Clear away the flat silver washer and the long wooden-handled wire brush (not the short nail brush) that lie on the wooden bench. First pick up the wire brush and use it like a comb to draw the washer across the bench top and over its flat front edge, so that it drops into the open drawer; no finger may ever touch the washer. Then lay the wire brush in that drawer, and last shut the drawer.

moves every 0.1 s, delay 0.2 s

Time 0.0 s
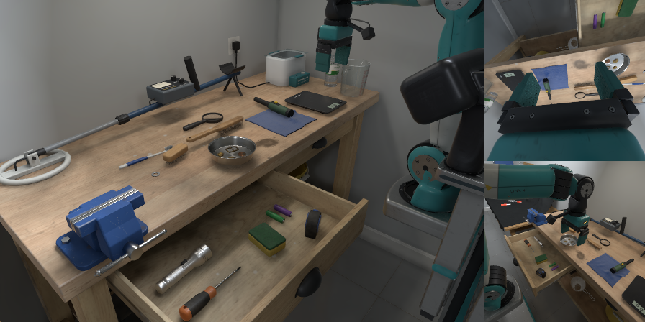C530 R562568497500600500433500426094e605515432

hold
R495502501500503500500
R487506503501506501494
R475513507501512502500
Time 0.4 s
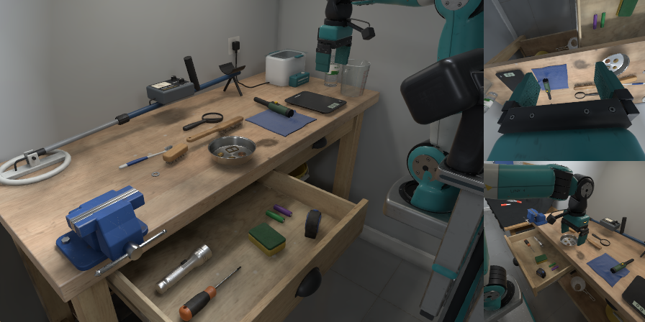C530 R561568497500600500431500427094e605515433

R464519510502519503496
R454524513502524503500
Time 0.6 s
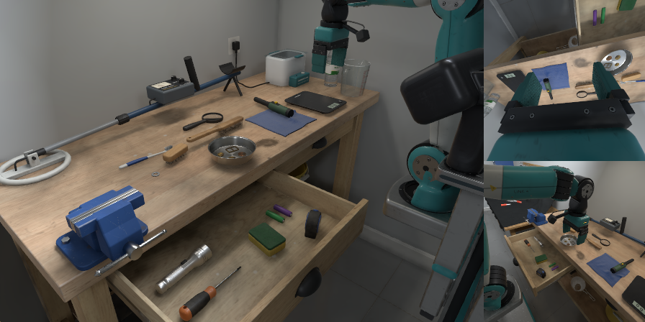C530 R558570498499600501428500430088e604515433

R449526514502526504495
R446528515501527505500
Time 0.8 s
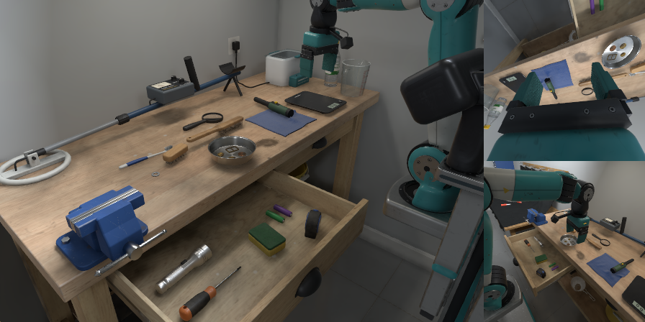C530 R550574500498600502418499442084e601516437

R446527515501527505496
R444528515501528505500
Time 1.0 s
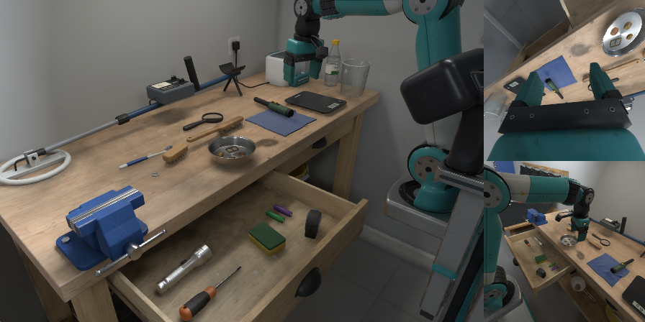C530 R539580503496600504409498459079e595518443

R446528515501528506495
R445528515501528506500
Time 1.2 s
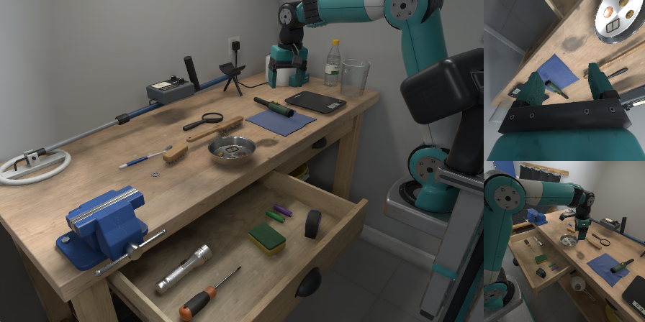C530 R525587508493600506402495482075e584524451

R445528516501528507495
R445528515501527507500
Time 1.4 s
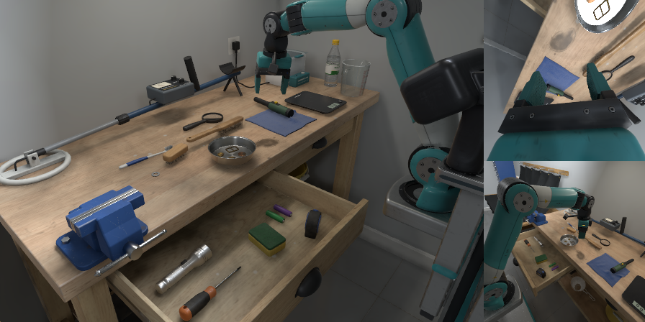C530 R517591510491599508400491498070e580526453

R445528515500528507496
R445528515499527507500
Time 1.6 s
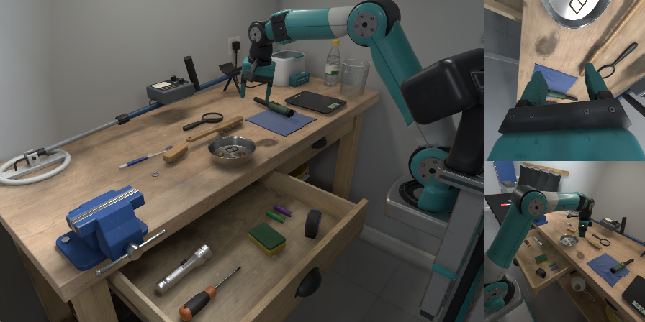C530 R506597513489599510402487517065e572532458

R446528516499527508497
R453528514500523507500
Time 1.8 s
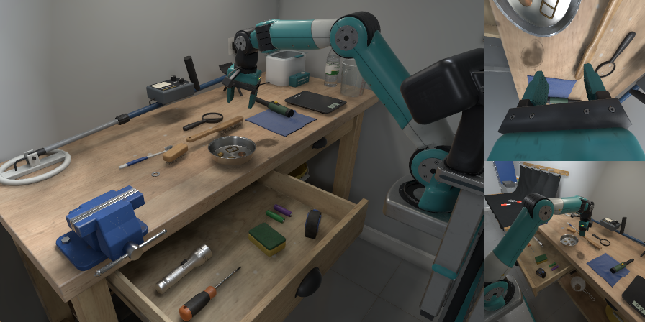C530 R494603516487598512408483536061e563539461

R459528512500519506500
R472526510500513504500
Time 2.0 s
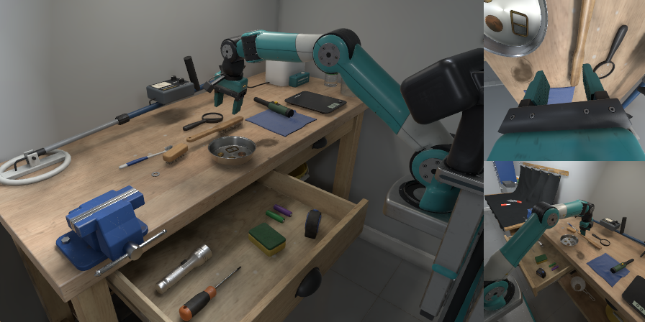C530 R483609520484598514418479553058e555549465

R483523507500507503500
R492516505500503502500
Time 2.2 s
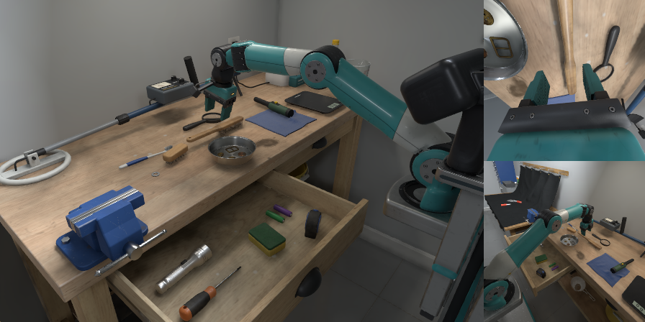C530 R476614522483597516425477563058e549560468

R496508503
hold
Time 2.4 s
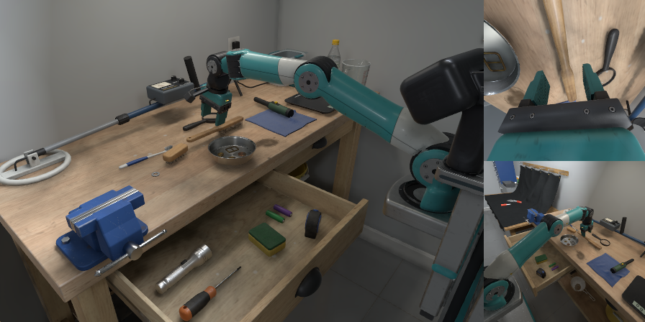C530 R473619523482597516428476565058e545567469

R500500500
hold
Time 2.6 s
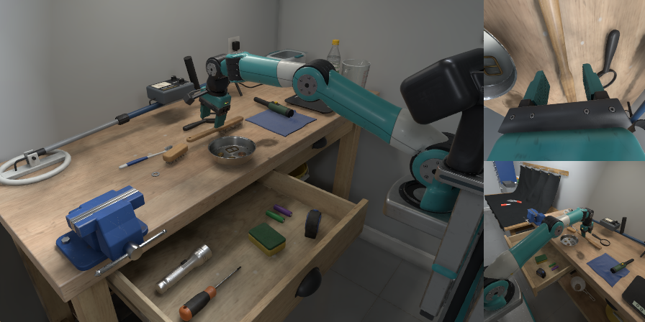C530 R473620524482597516429476566058e545569470

hold
R500500500
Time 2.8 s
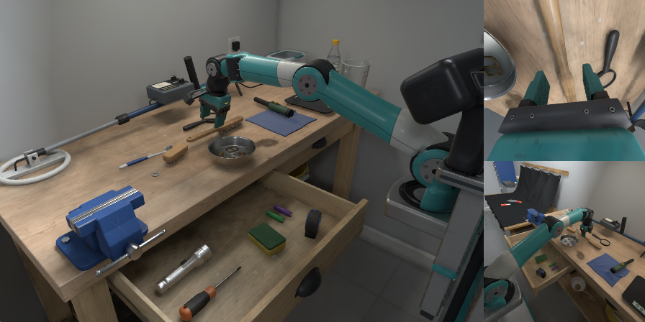C530 R473620524482597516429476566058e545569470

R499505501
R498511501
R497519502
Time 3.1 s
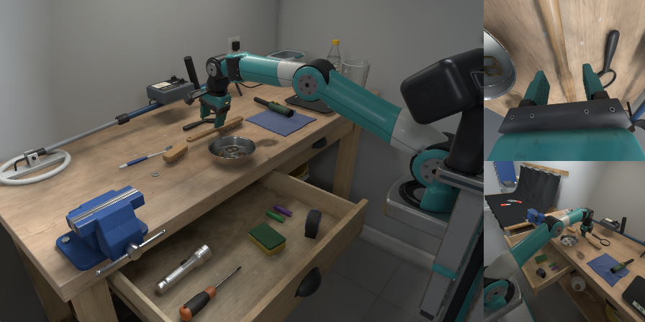C530 R473621524482597516429475566058e545569470

R497524503
R496525504
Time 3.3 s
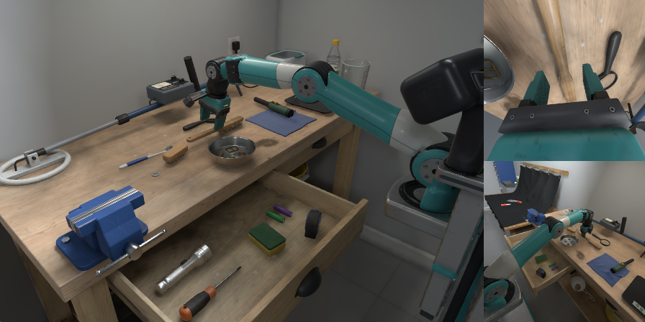C530 R472623524482597516429476566058e544570470

R497522503
R498515502
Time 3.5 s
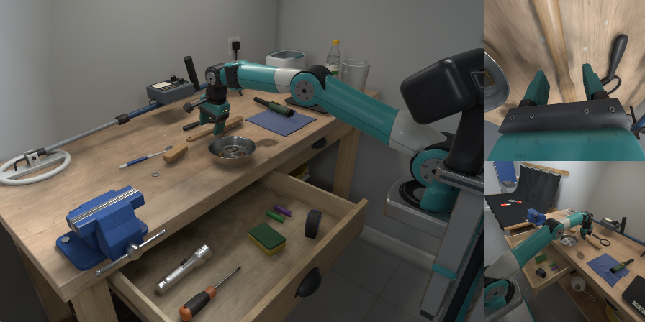C530 R471629525482597516429476566058e544573471

R499508501
R499502501
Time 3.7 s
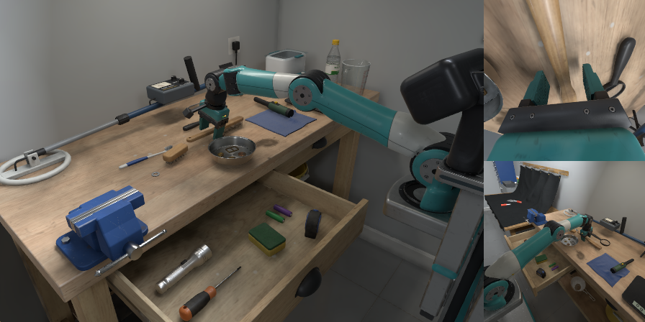C530 R471633525482597516429476566058e543576472

hold
R500500500
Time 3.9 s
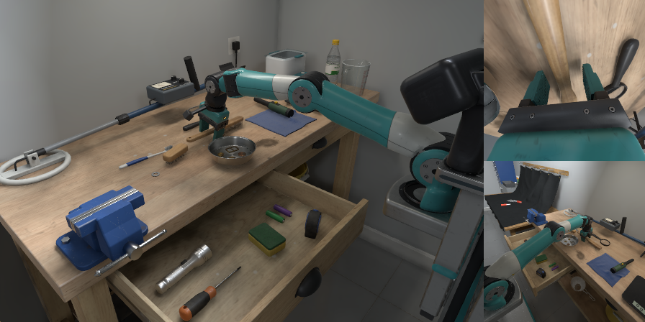C530 R471634526482597516429476566058e543577472

R500500499500500500460
R500500500500500500460
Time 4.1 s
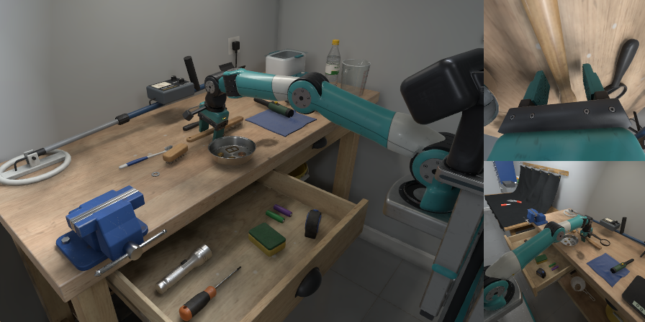C530 R471634526482597516429476566058e542578472

R500500500500500500460
R500500500500500500468
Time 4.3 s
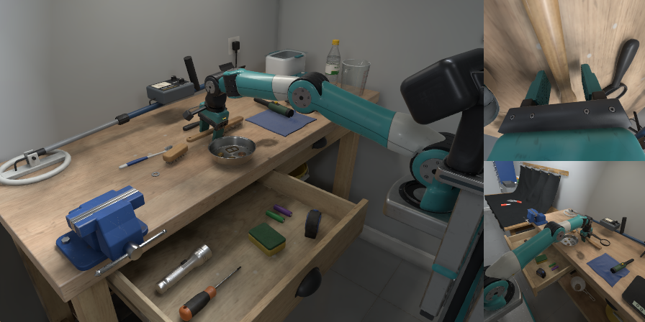C530 R471634526482597516429476566043e542578472

hold
hold
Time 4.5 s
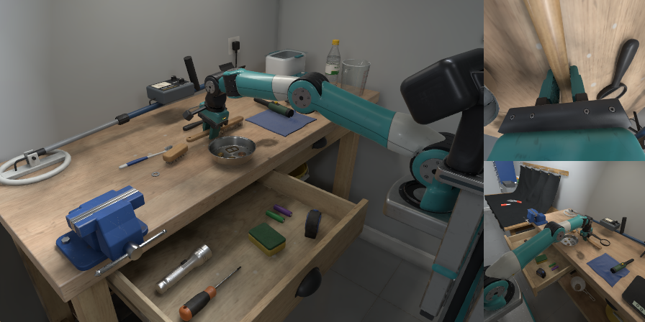C530 R471634526482597516429476566021e542578472

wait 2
R501495499
R502488497
R502479492500499500500
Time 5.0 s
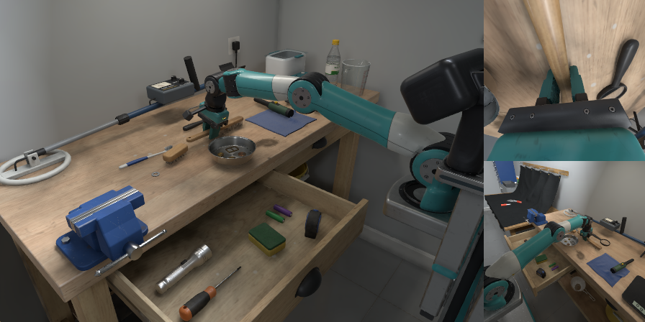C530 R470634526482597516429475566021e542578472

R499473485500497500500
R492471473499493501500
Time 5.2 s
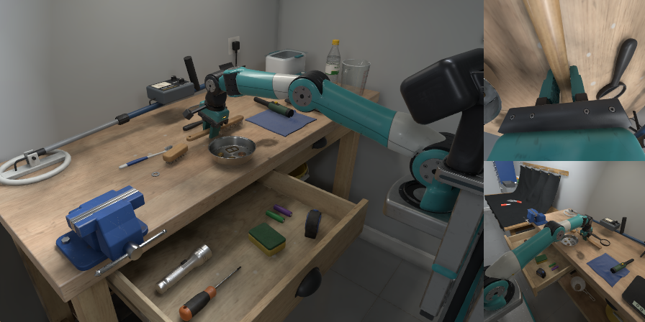C530 R471632525482597516429475566021e543576472

R484475461499489503500
R478483450499487504500
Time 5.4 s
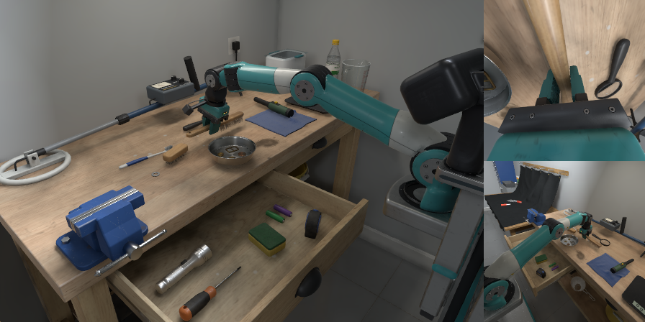C530 R471627523481597516428475564021e544571470

R474488443499485504500
R472494440499483505500
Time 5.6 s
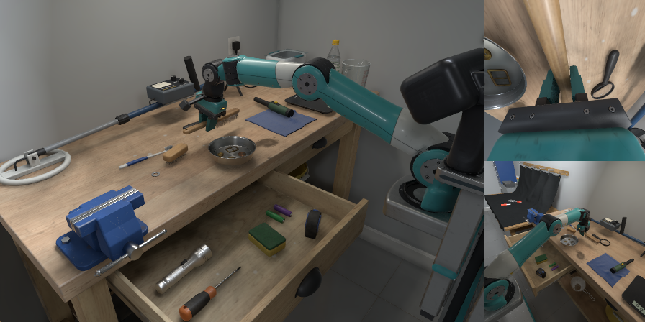C530 R467622515478597514423475559021e544566466

R471497438499483506500
R472499439500484506500
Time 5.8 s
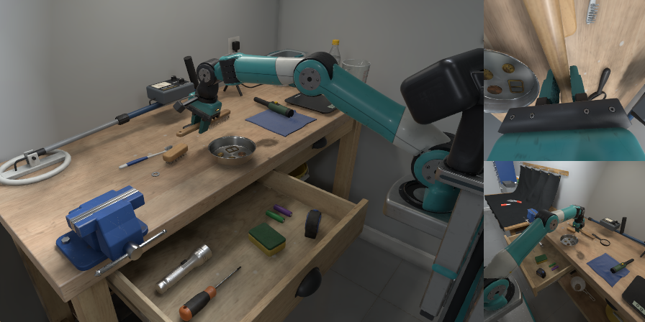C530 R462619503474596511418472551021e543562462

R472499439500484506500
R472500440501484506500
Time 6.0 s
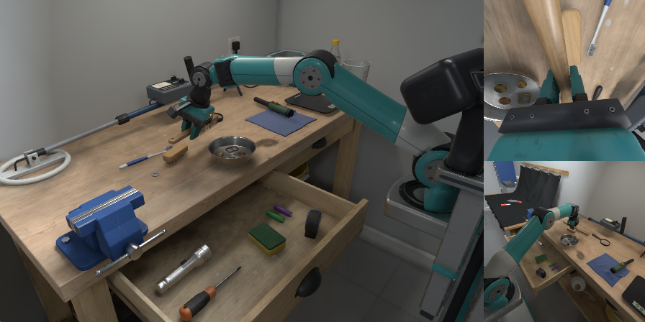C530 R456619491469595506414469541021e542560457

R472499440501484507500
R473500442501485507500
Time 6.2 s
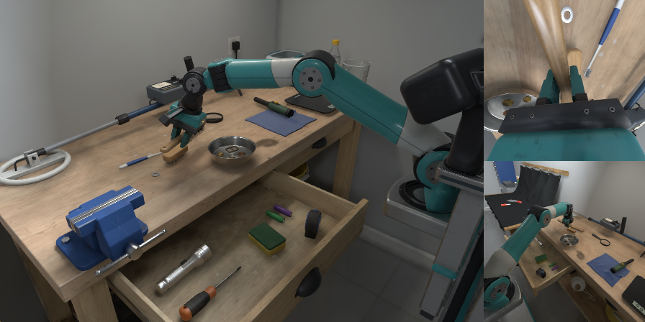C530 R450619478465593503411465530021e540559452

R475501446501485507500
R476503449502486507500
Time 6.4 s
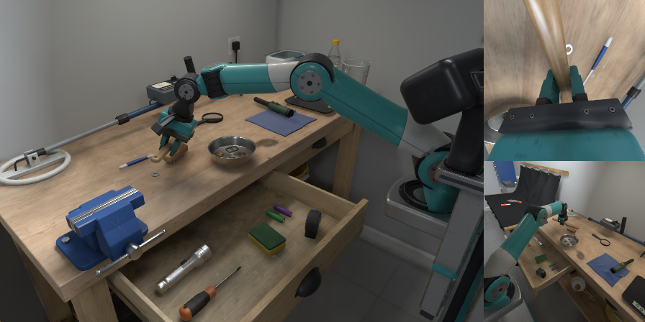C530 R442618463459591498410460517021e537561444

R479504455502489507500
R483504463502491505500
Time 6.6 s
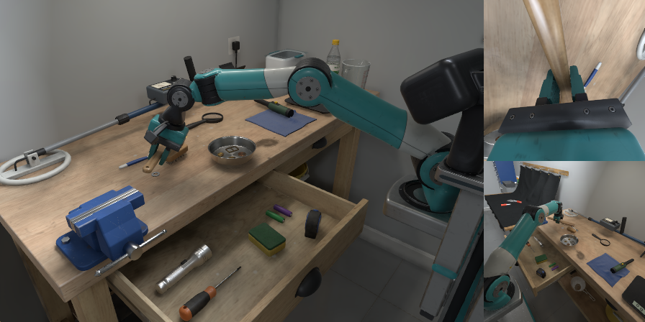C530 R438619454456590495410457509021e536562442

R487503472501493504500
R491502482501495503500
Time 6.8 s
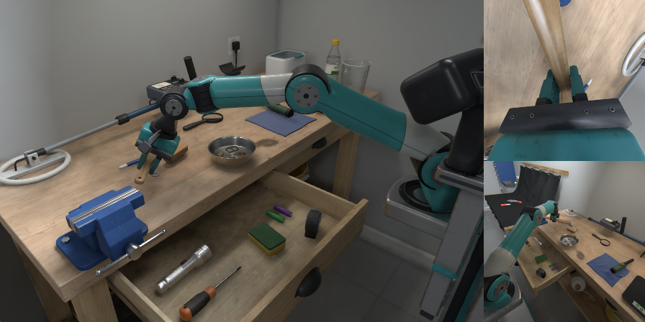C530 R433620444452588493412452501021e533564438

R495501490
hold
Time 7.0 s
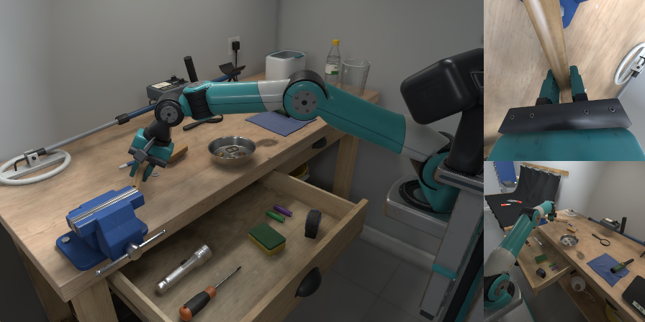C530 R430621437450586490414449495021e532567435

hold
hold
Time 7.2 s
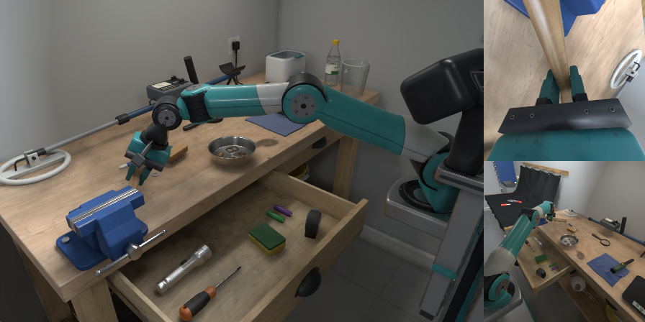C530 R429621436449586490414449494021e531568434

hold
hold
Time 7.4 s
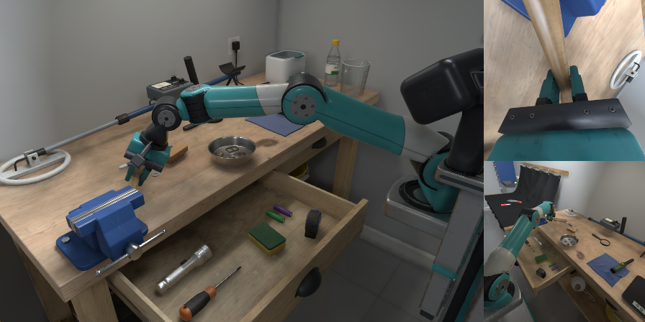C530 R429621436449586490414449494021e531568434

R500505500
R500511500
R500519500
R501522500
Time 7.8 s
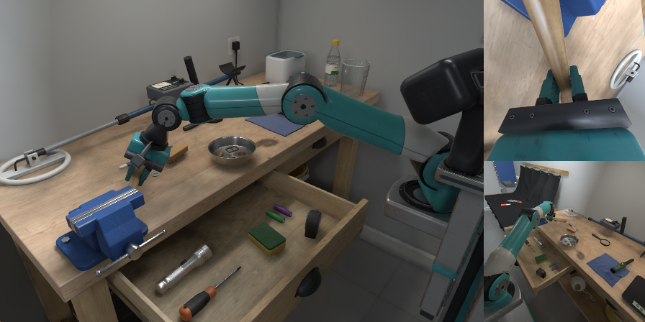C530 R429622436449586490414449494021e531568434

R503521500
R505515501
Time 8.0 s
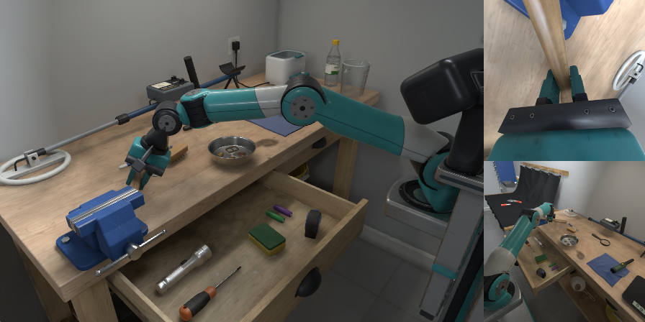C530 R429625436449586490414449494021e531569434

R508507501500502501500
R511503501500506500500
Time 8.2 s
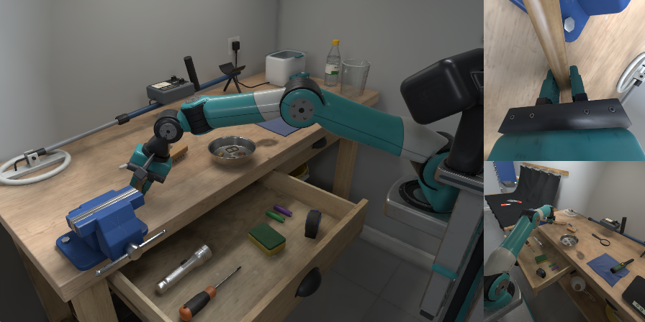C530 R430630435450586490414449494021e530570434

R514501499500511499500
R515501499500515499500
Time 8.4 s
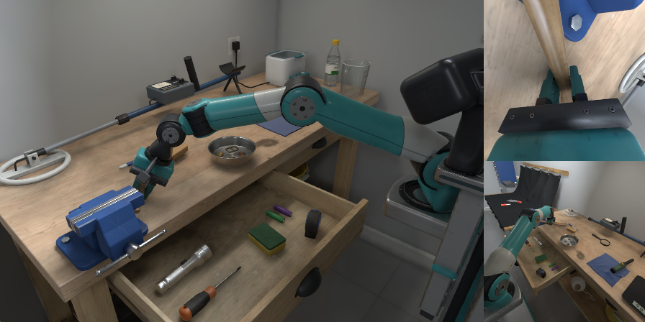C530 R432632436448585492415448495021e532566434

R518500497499514500500
R522500498499512500500
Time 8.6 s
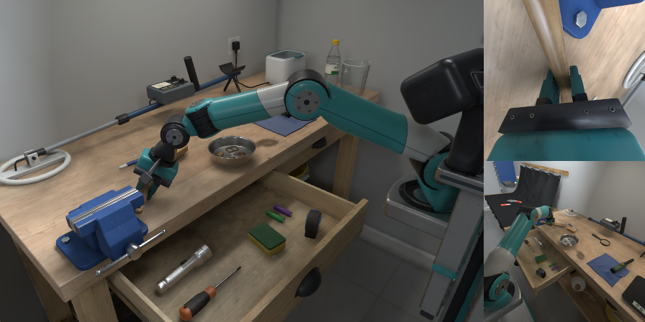C530 R434632436449586495414449500021e533564432

R523501499499510500500
R523501501500511500500
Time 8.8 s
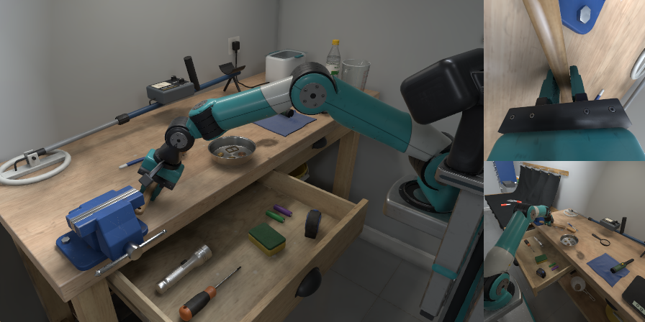C530 R437632435448586501415448510021e535559430

R520501502500514500500
R517500501499517500500
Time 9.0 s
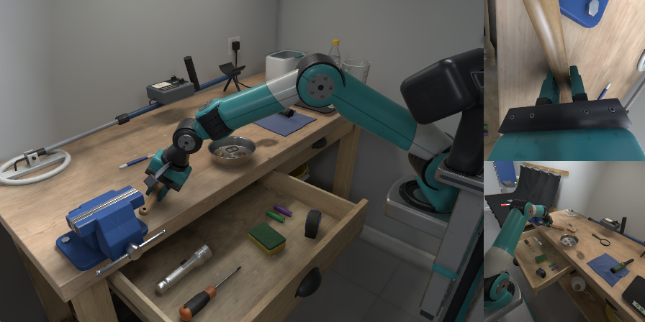C530 R442632435448585504416448516021e538555428

R516500501499518500500
R517500499499517500500
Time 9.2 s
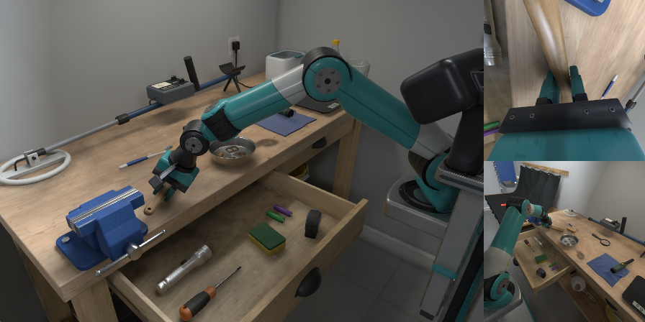C530 R447632435449585510418448524021e540551426

R517500496499516500500
R517500494500515500500
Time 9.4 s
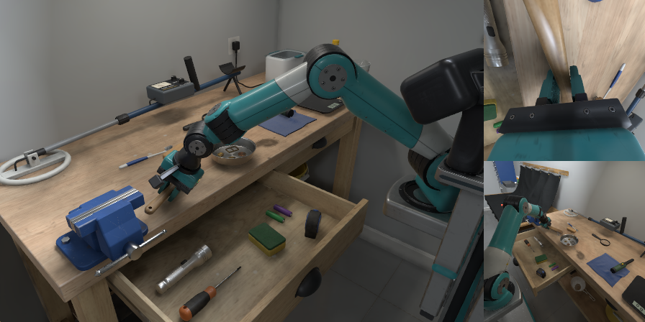C530 R450632436451585516421448534021e541549424

R518501492500514500500
R517500491500512500500
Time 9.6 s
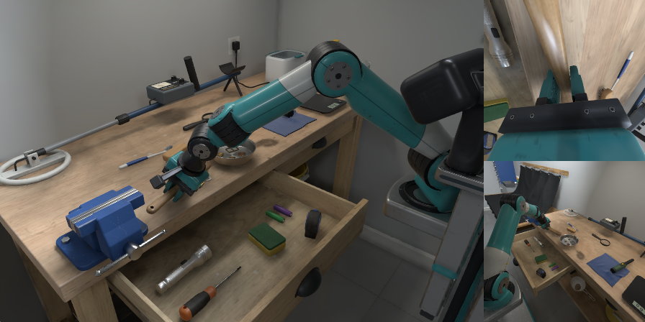C530 R453632435453586521426448543021e543548422

R518500489499509500500
R520501486499507499500
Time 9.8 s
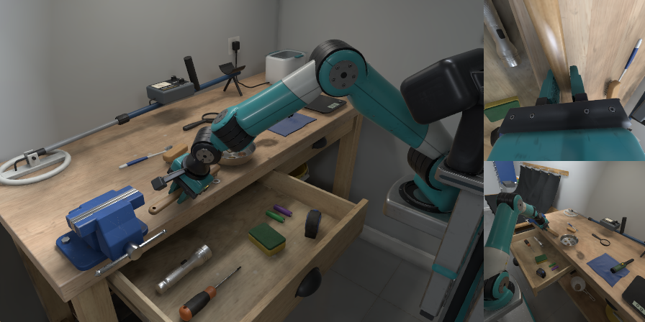C530 R457632433455585526431448550021e544546419

R527502482497504497500
R535503477495502494500
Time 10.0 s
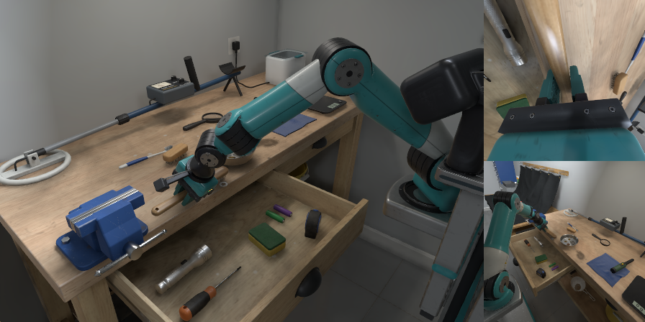C530 R461632431457586529434448555021e545545417

R541506473493501491500
R543512471492501489500
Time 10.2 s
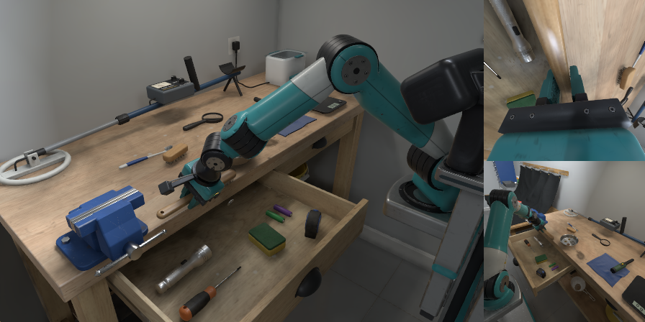C530 R466633428460587529435450558021e547543415

R542521471492500489500
R539529470493500489500
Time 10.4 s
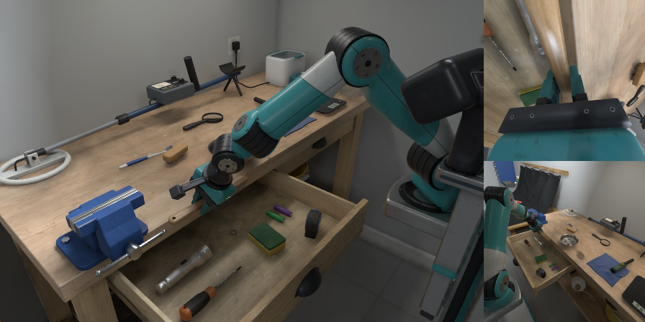C530 R474634422465590525433457561021e551539413

R536535470493500490500
R534537471493500490500
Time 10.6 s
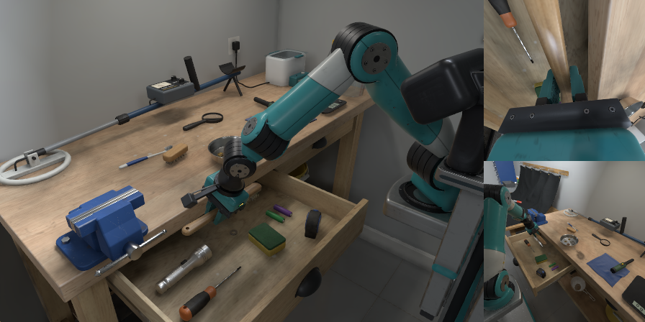C530 R483638416471594520431466564021e553538412

R531535474494500491500
R527530477495501492500
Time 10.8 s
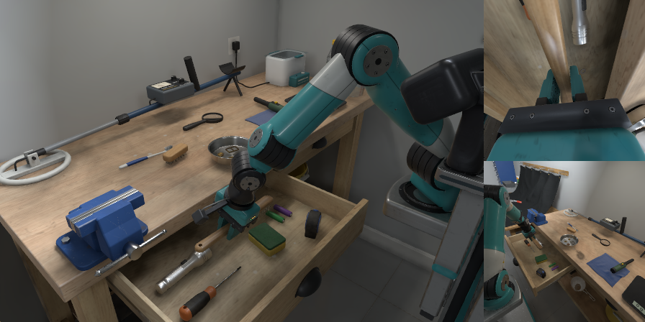C530 R490645410478596515429474565021e552539410

R519520484496501495500
R510511491498500497500
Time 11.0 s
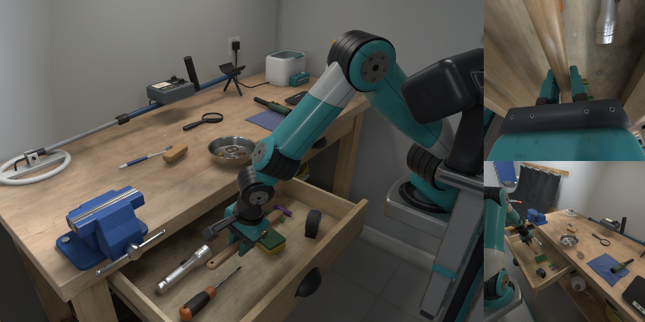C530 R497653404485598511428481566021e550541408

R503503497
R501501499
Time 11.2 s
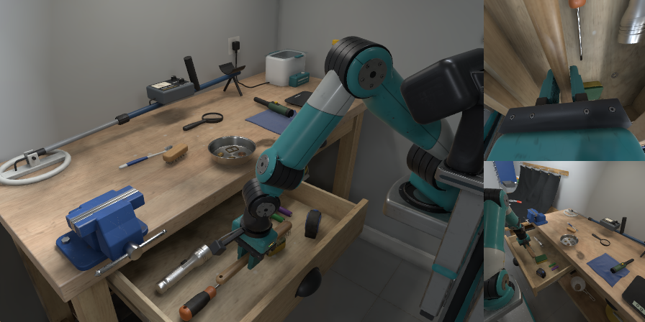C530 R501658400489599508428486568021e549543406

hold
hold
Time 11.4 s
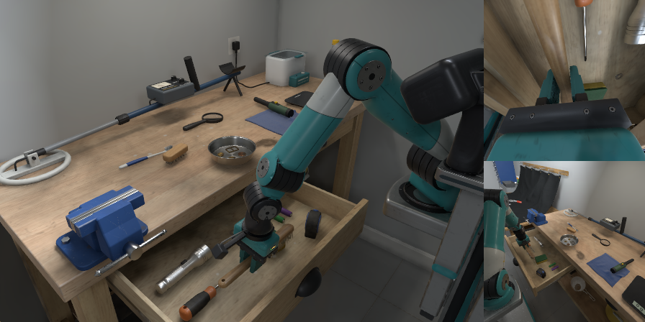C530 R502659399490599507427487567021e549543405

R500506500
R500514500
R500523500499500500500
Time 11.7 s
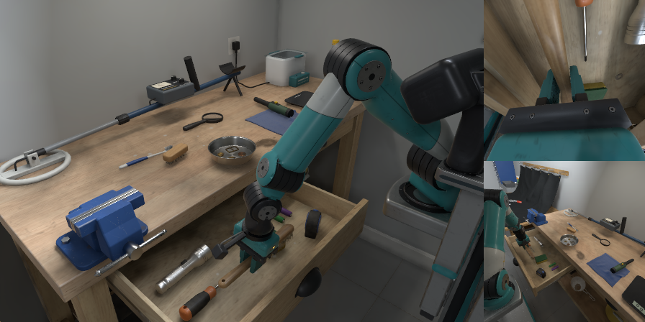C530 R502659399489599507427487567021e549544405

R500528500
R500526500
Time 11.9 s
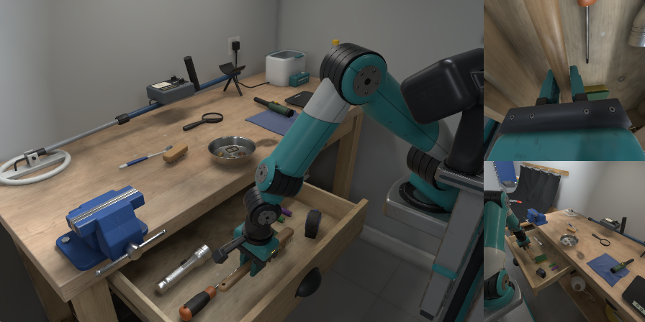C530 R502663399490599507427488567021e547545405

R500521500
R500512500
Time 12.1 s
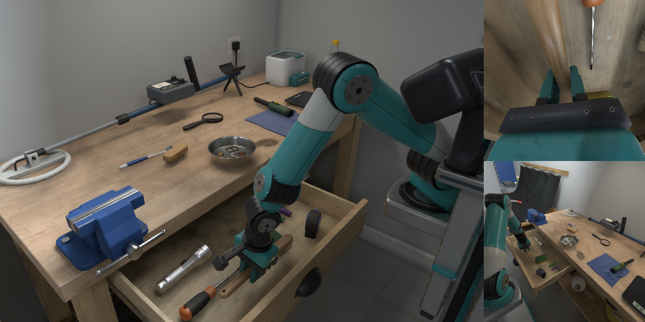C530 R502669399490599506427488568021e544549405

R500506500
hold
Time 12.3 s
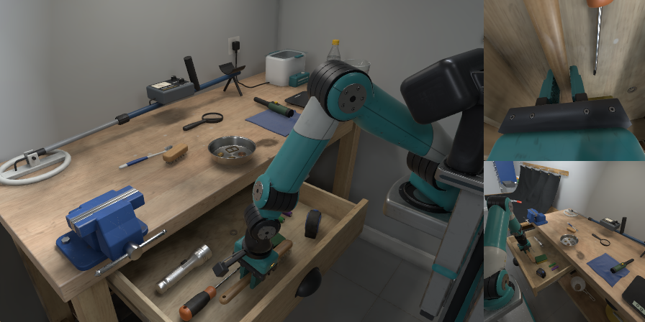C530 R502673399489599506427488568021e542553404

hold
hold
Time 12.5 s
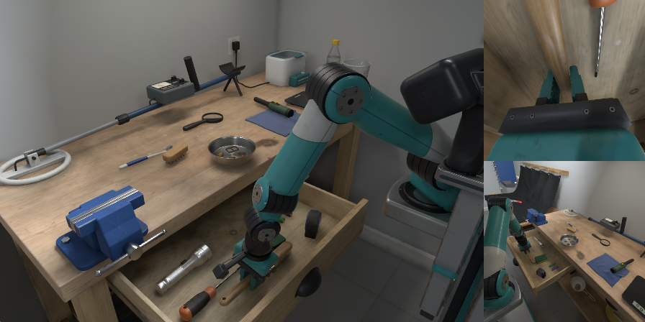C530 R502674399489599506427488568021e541554404

R500500500500500500527
hold
hold
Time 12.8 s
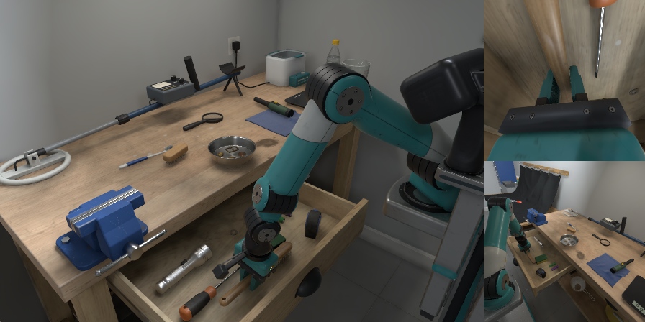C530 R502674399489599506427488568021e541554404

hold
R501495500
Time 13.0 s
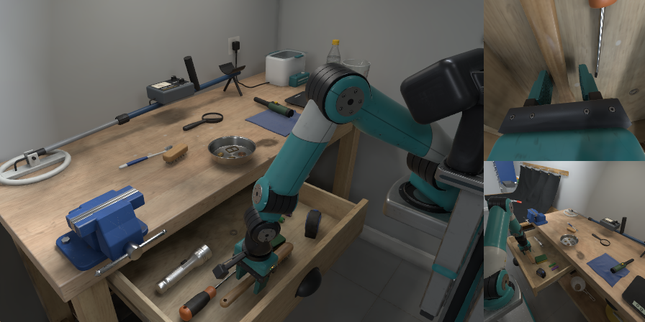C530 R502674399489599506427488568048e541554404

R502487499
R503477498500497500497
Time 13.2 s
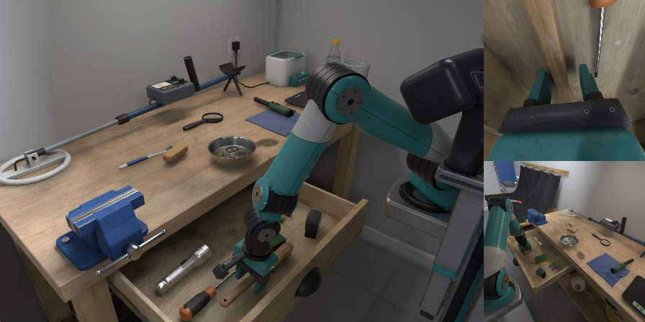C530 R502674399489599506427488568048e541554404

R504467497500493500500
R505460495501485498491
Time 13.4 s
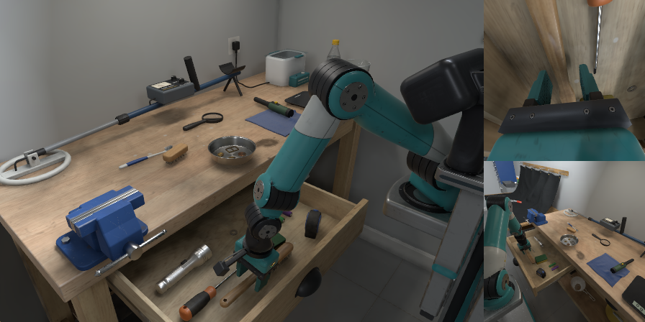C530 R503670399489599506427488567048e542552404

R505458492502476497500
R508463487502470496490
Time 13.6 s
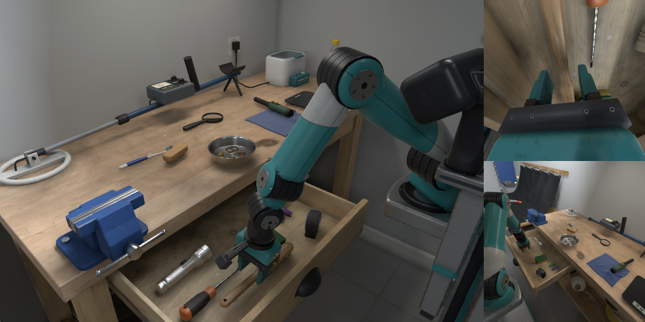C530 R504663398489599506423488562036e546547405

R515470481501467495500
R523481474501466495489
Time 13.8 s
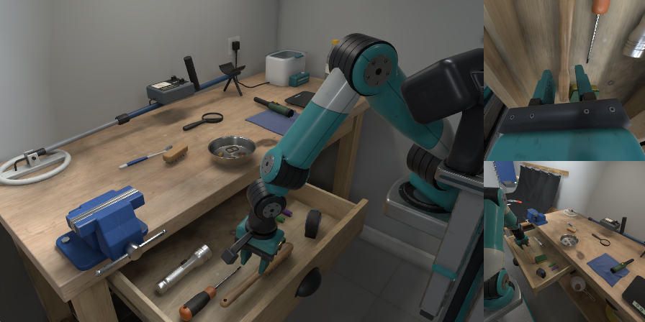C530 R505654396490599505412489546027e551541405

R531490465500465495500
R537497460500465495492
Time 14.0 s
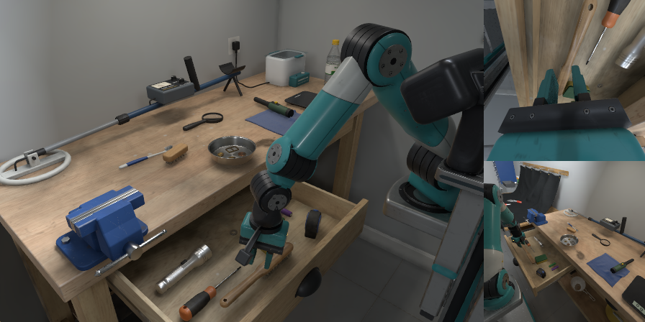C530 R508648392493600504403492523016e556537405

R539500458499465496500
R534505463499465496495
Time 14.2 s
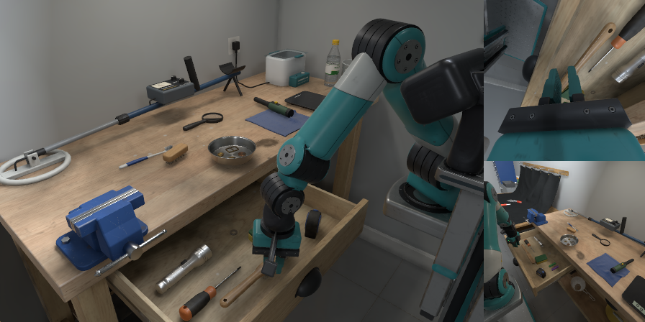C530 R515647384495600502400495498005e560535402

R523511474499466497500
R512519486500467498500
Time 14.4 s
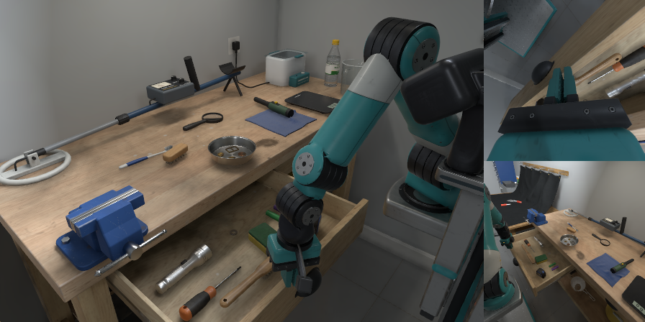C530 R523647375498600501404498472000e563534398

R503526496500469499500
R497529503500477500500
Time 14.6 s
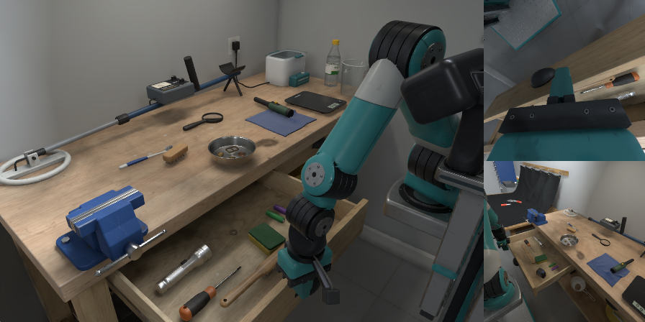C530 R527650370499600500414500449000e564534394

R495529505499487500500
R496524504500494500500
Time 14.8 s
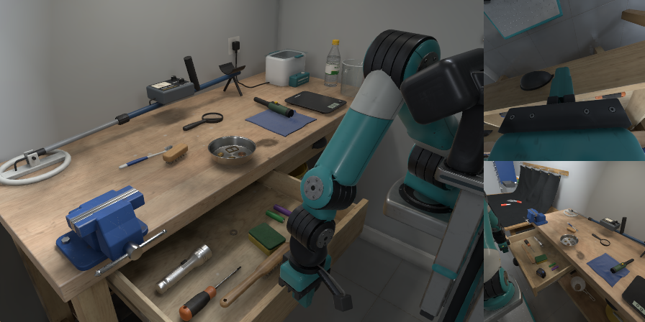C530 R527656370500600500426500433000e562537392

R497515503500498500500
R498506501
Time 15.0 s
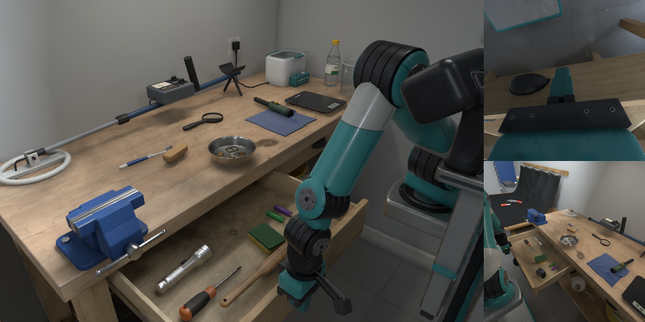C530 R526662371500600500432500427000e558541390

hold
R500500500
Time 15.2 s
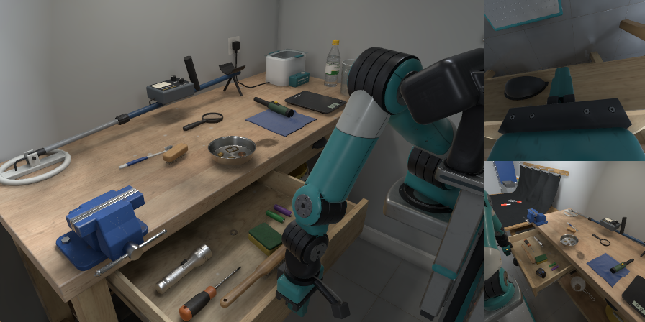C530 R526664372500600500432500426000e555544389

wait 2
R497500502
R494500506
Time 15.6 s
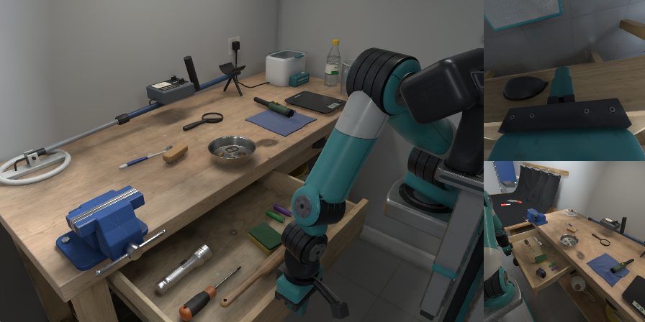C530 R526664372500600500432500427000e555544390

R488500511501500501500
R482501516503500503500
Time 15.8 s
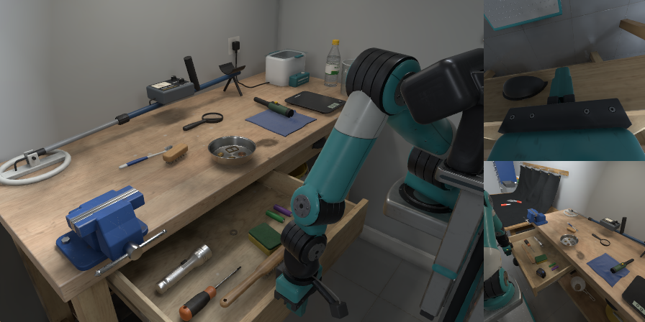C530 R525664372500600500432500426000e555544390

R474503523507500508500
R469504528510500512500
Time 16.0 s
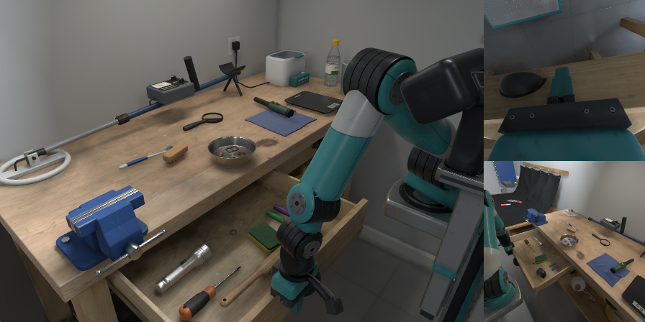C530 R523664375499600501432500426000e554544391

R466504531513500515500
R464505532514500516500
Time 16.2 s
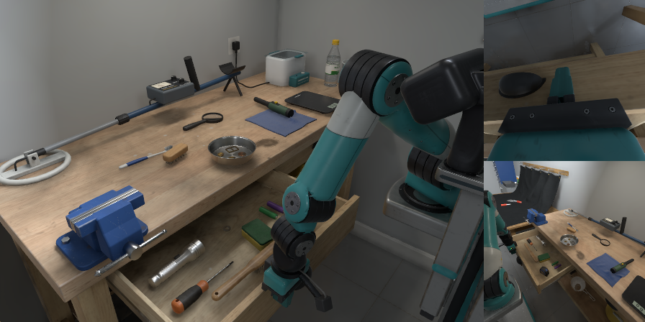C530 R517665380493600507432500426000e552545392

R463505533515500516500
R462505534515500517500
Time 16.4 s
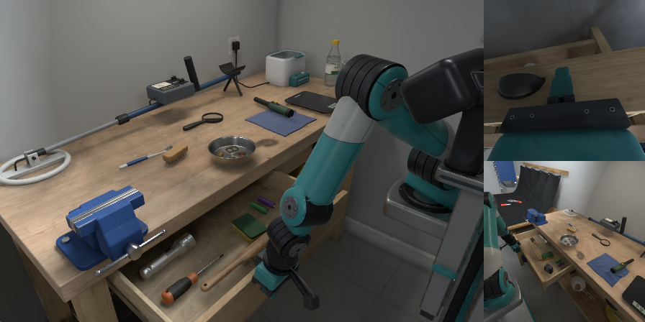C530 R510666386482597516432500426000e551547391

R463505533515500517500
R463505533515500517500
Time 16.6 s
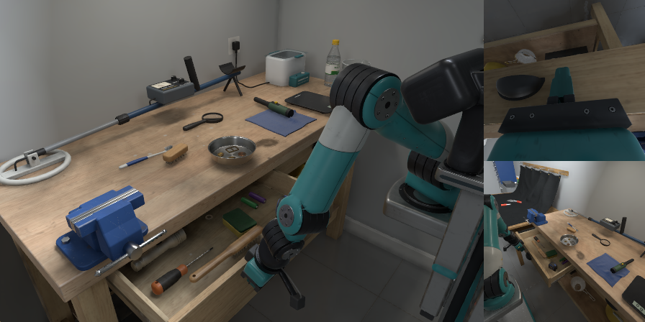C530 R502667394471592526432500426000e549550390

R463505533515500517500
R463505533515500516500
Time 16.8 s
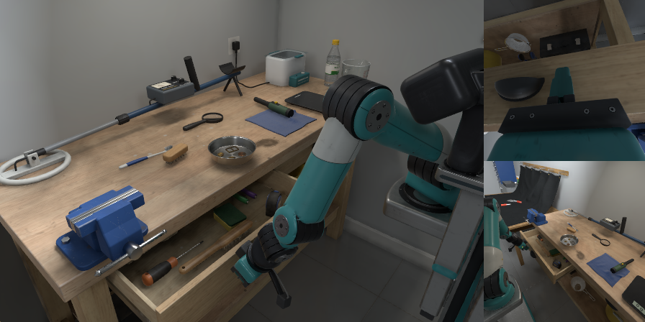C530 R494668401461585536432500426000e546555389

R463504533515500516500
R462504534515500517500
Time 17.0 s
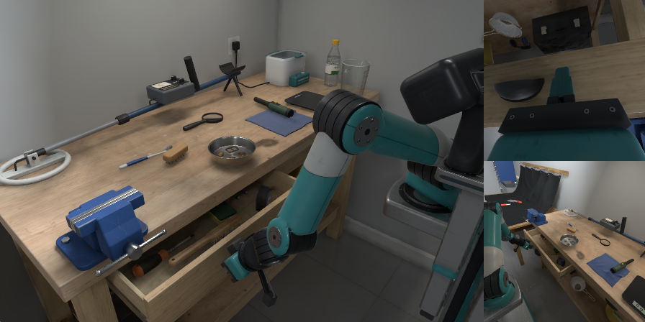C530 R487669408452575544432500426000e542561388

R462505534514500517500
R463505533514500517500
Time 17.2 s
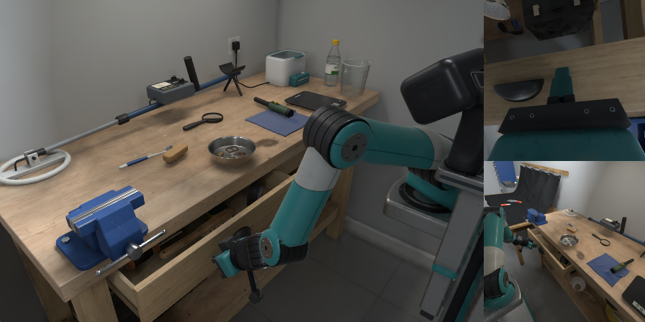C530 R479670415444564552432501426000e538568388

R464504532513500515500
R468503528511500513500
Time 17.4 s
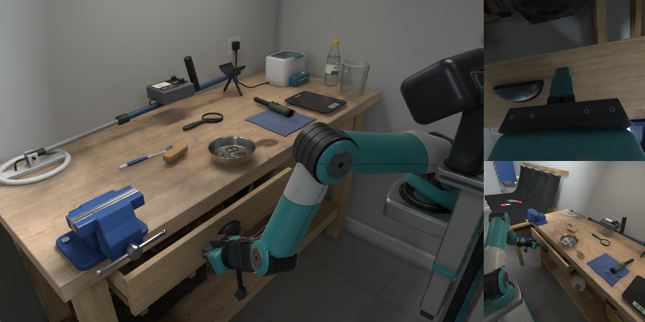C530 R471671422437551558432500426000e534577389

R475501522508500509500
R481501517504500505500
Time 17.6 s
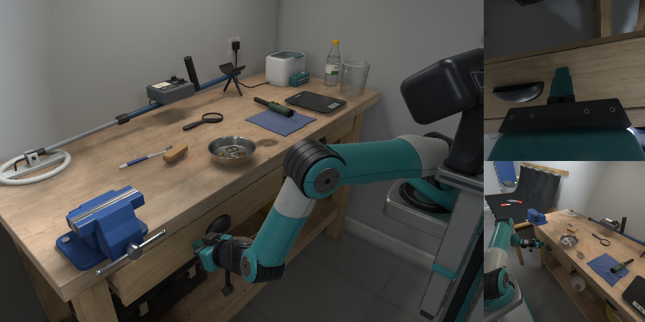C530 R464671429433539563432500427000e531587392

R485500513
R489501510
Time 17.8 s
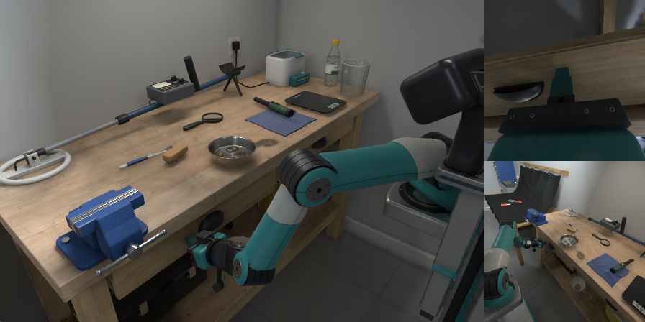C530 R459672433431532565432501427000e529594394

R493500506
R496500503
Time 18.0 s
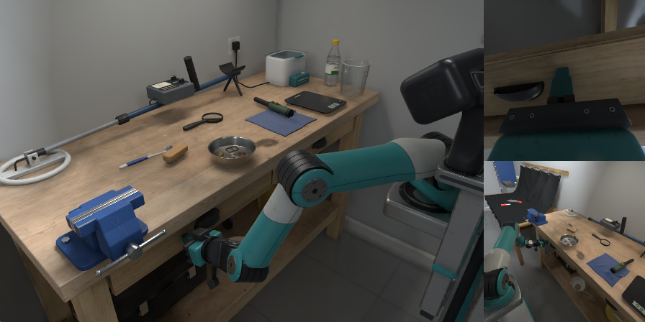C530 R456672436430531565432500427000e528596397

hold
hold
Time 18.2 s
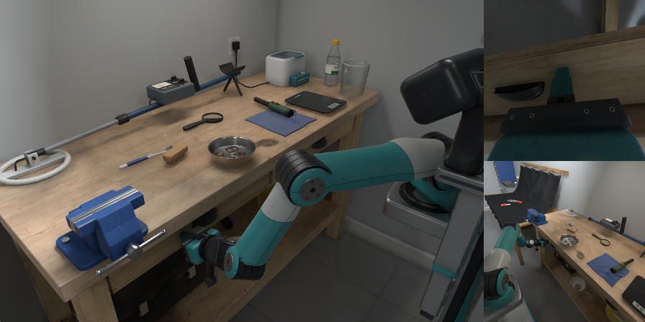C530 R455672437430531565432500427000e527596398

hold
R506500494500500500510
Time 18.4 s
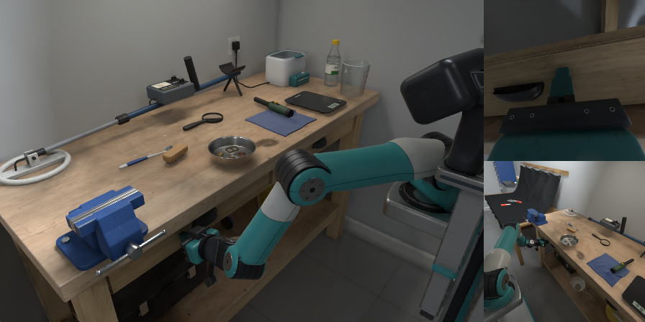C530 R455672437430531565432500427000e527596399

R514499489499500499539
R525497483497500497500
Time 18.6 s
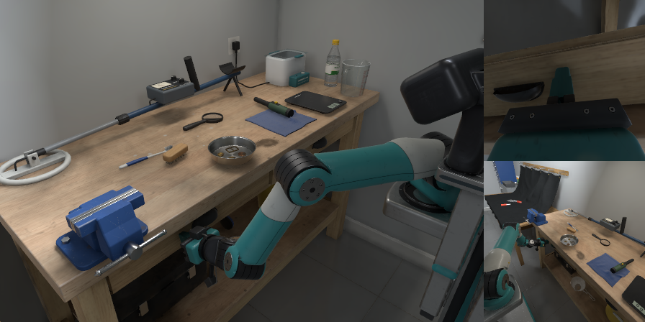C530 R455672437430531565432500427000e527596399

R533495481495500495540
R537493480494500493540
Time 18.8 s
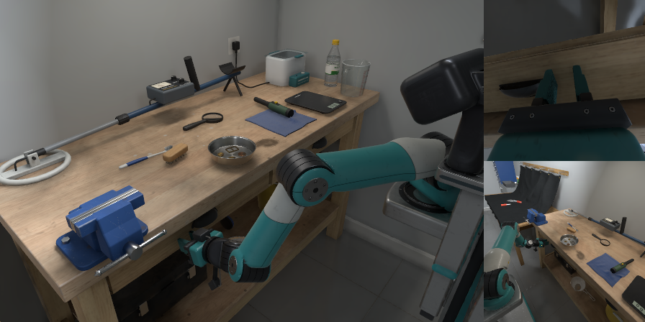C530 R459672434431533564432500427038e528595397

R536493483493500492533
R525495488495500494500
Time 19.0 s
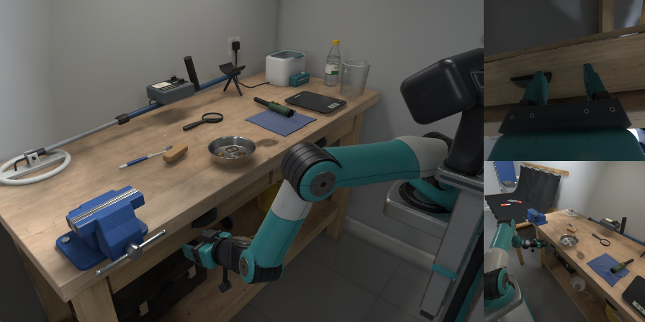C530 R466670429432538562432500426071e530590393

R513497494497500496500
R505499498
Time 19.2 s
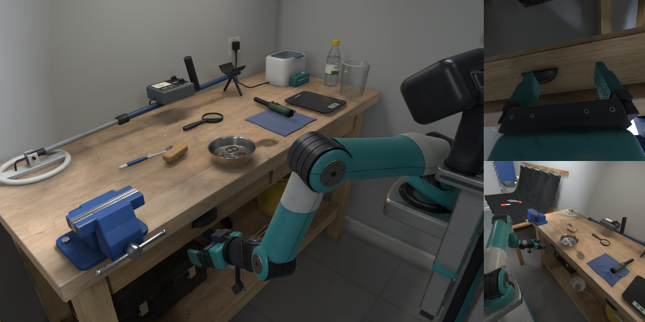C530 R473669426434544560433500426093e532582390

hold
hold
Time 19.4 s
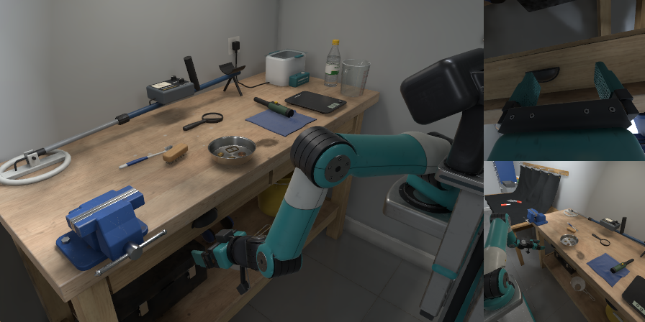C530 R475668425435547559433500426093e534579389

hold
hold
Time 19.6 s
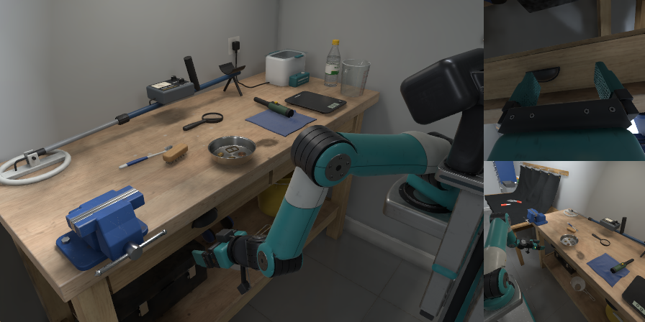C530 R475668425435547559433500426093e534579389

hold
hold
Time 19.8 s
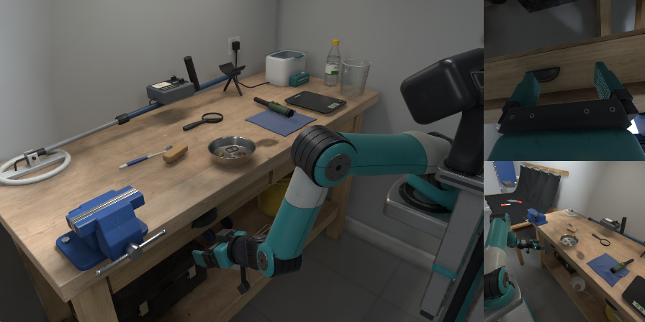C530 R475668425435547560433500426093e534579389

hold
hold
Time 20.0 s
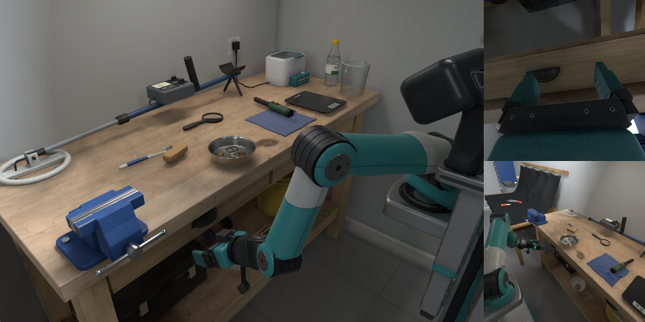C530 R475668425435547560433500426093e534579389

hold
hold
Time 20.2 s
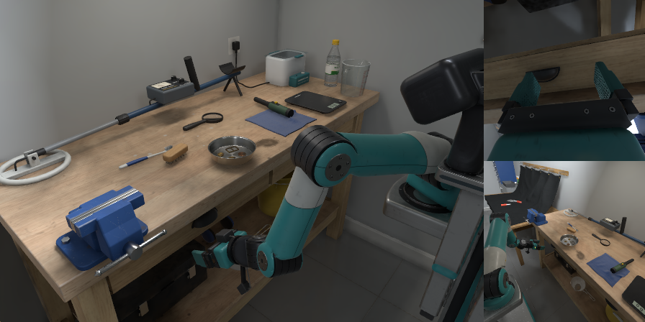C530 R475668425435547560433500426093e534579389

done
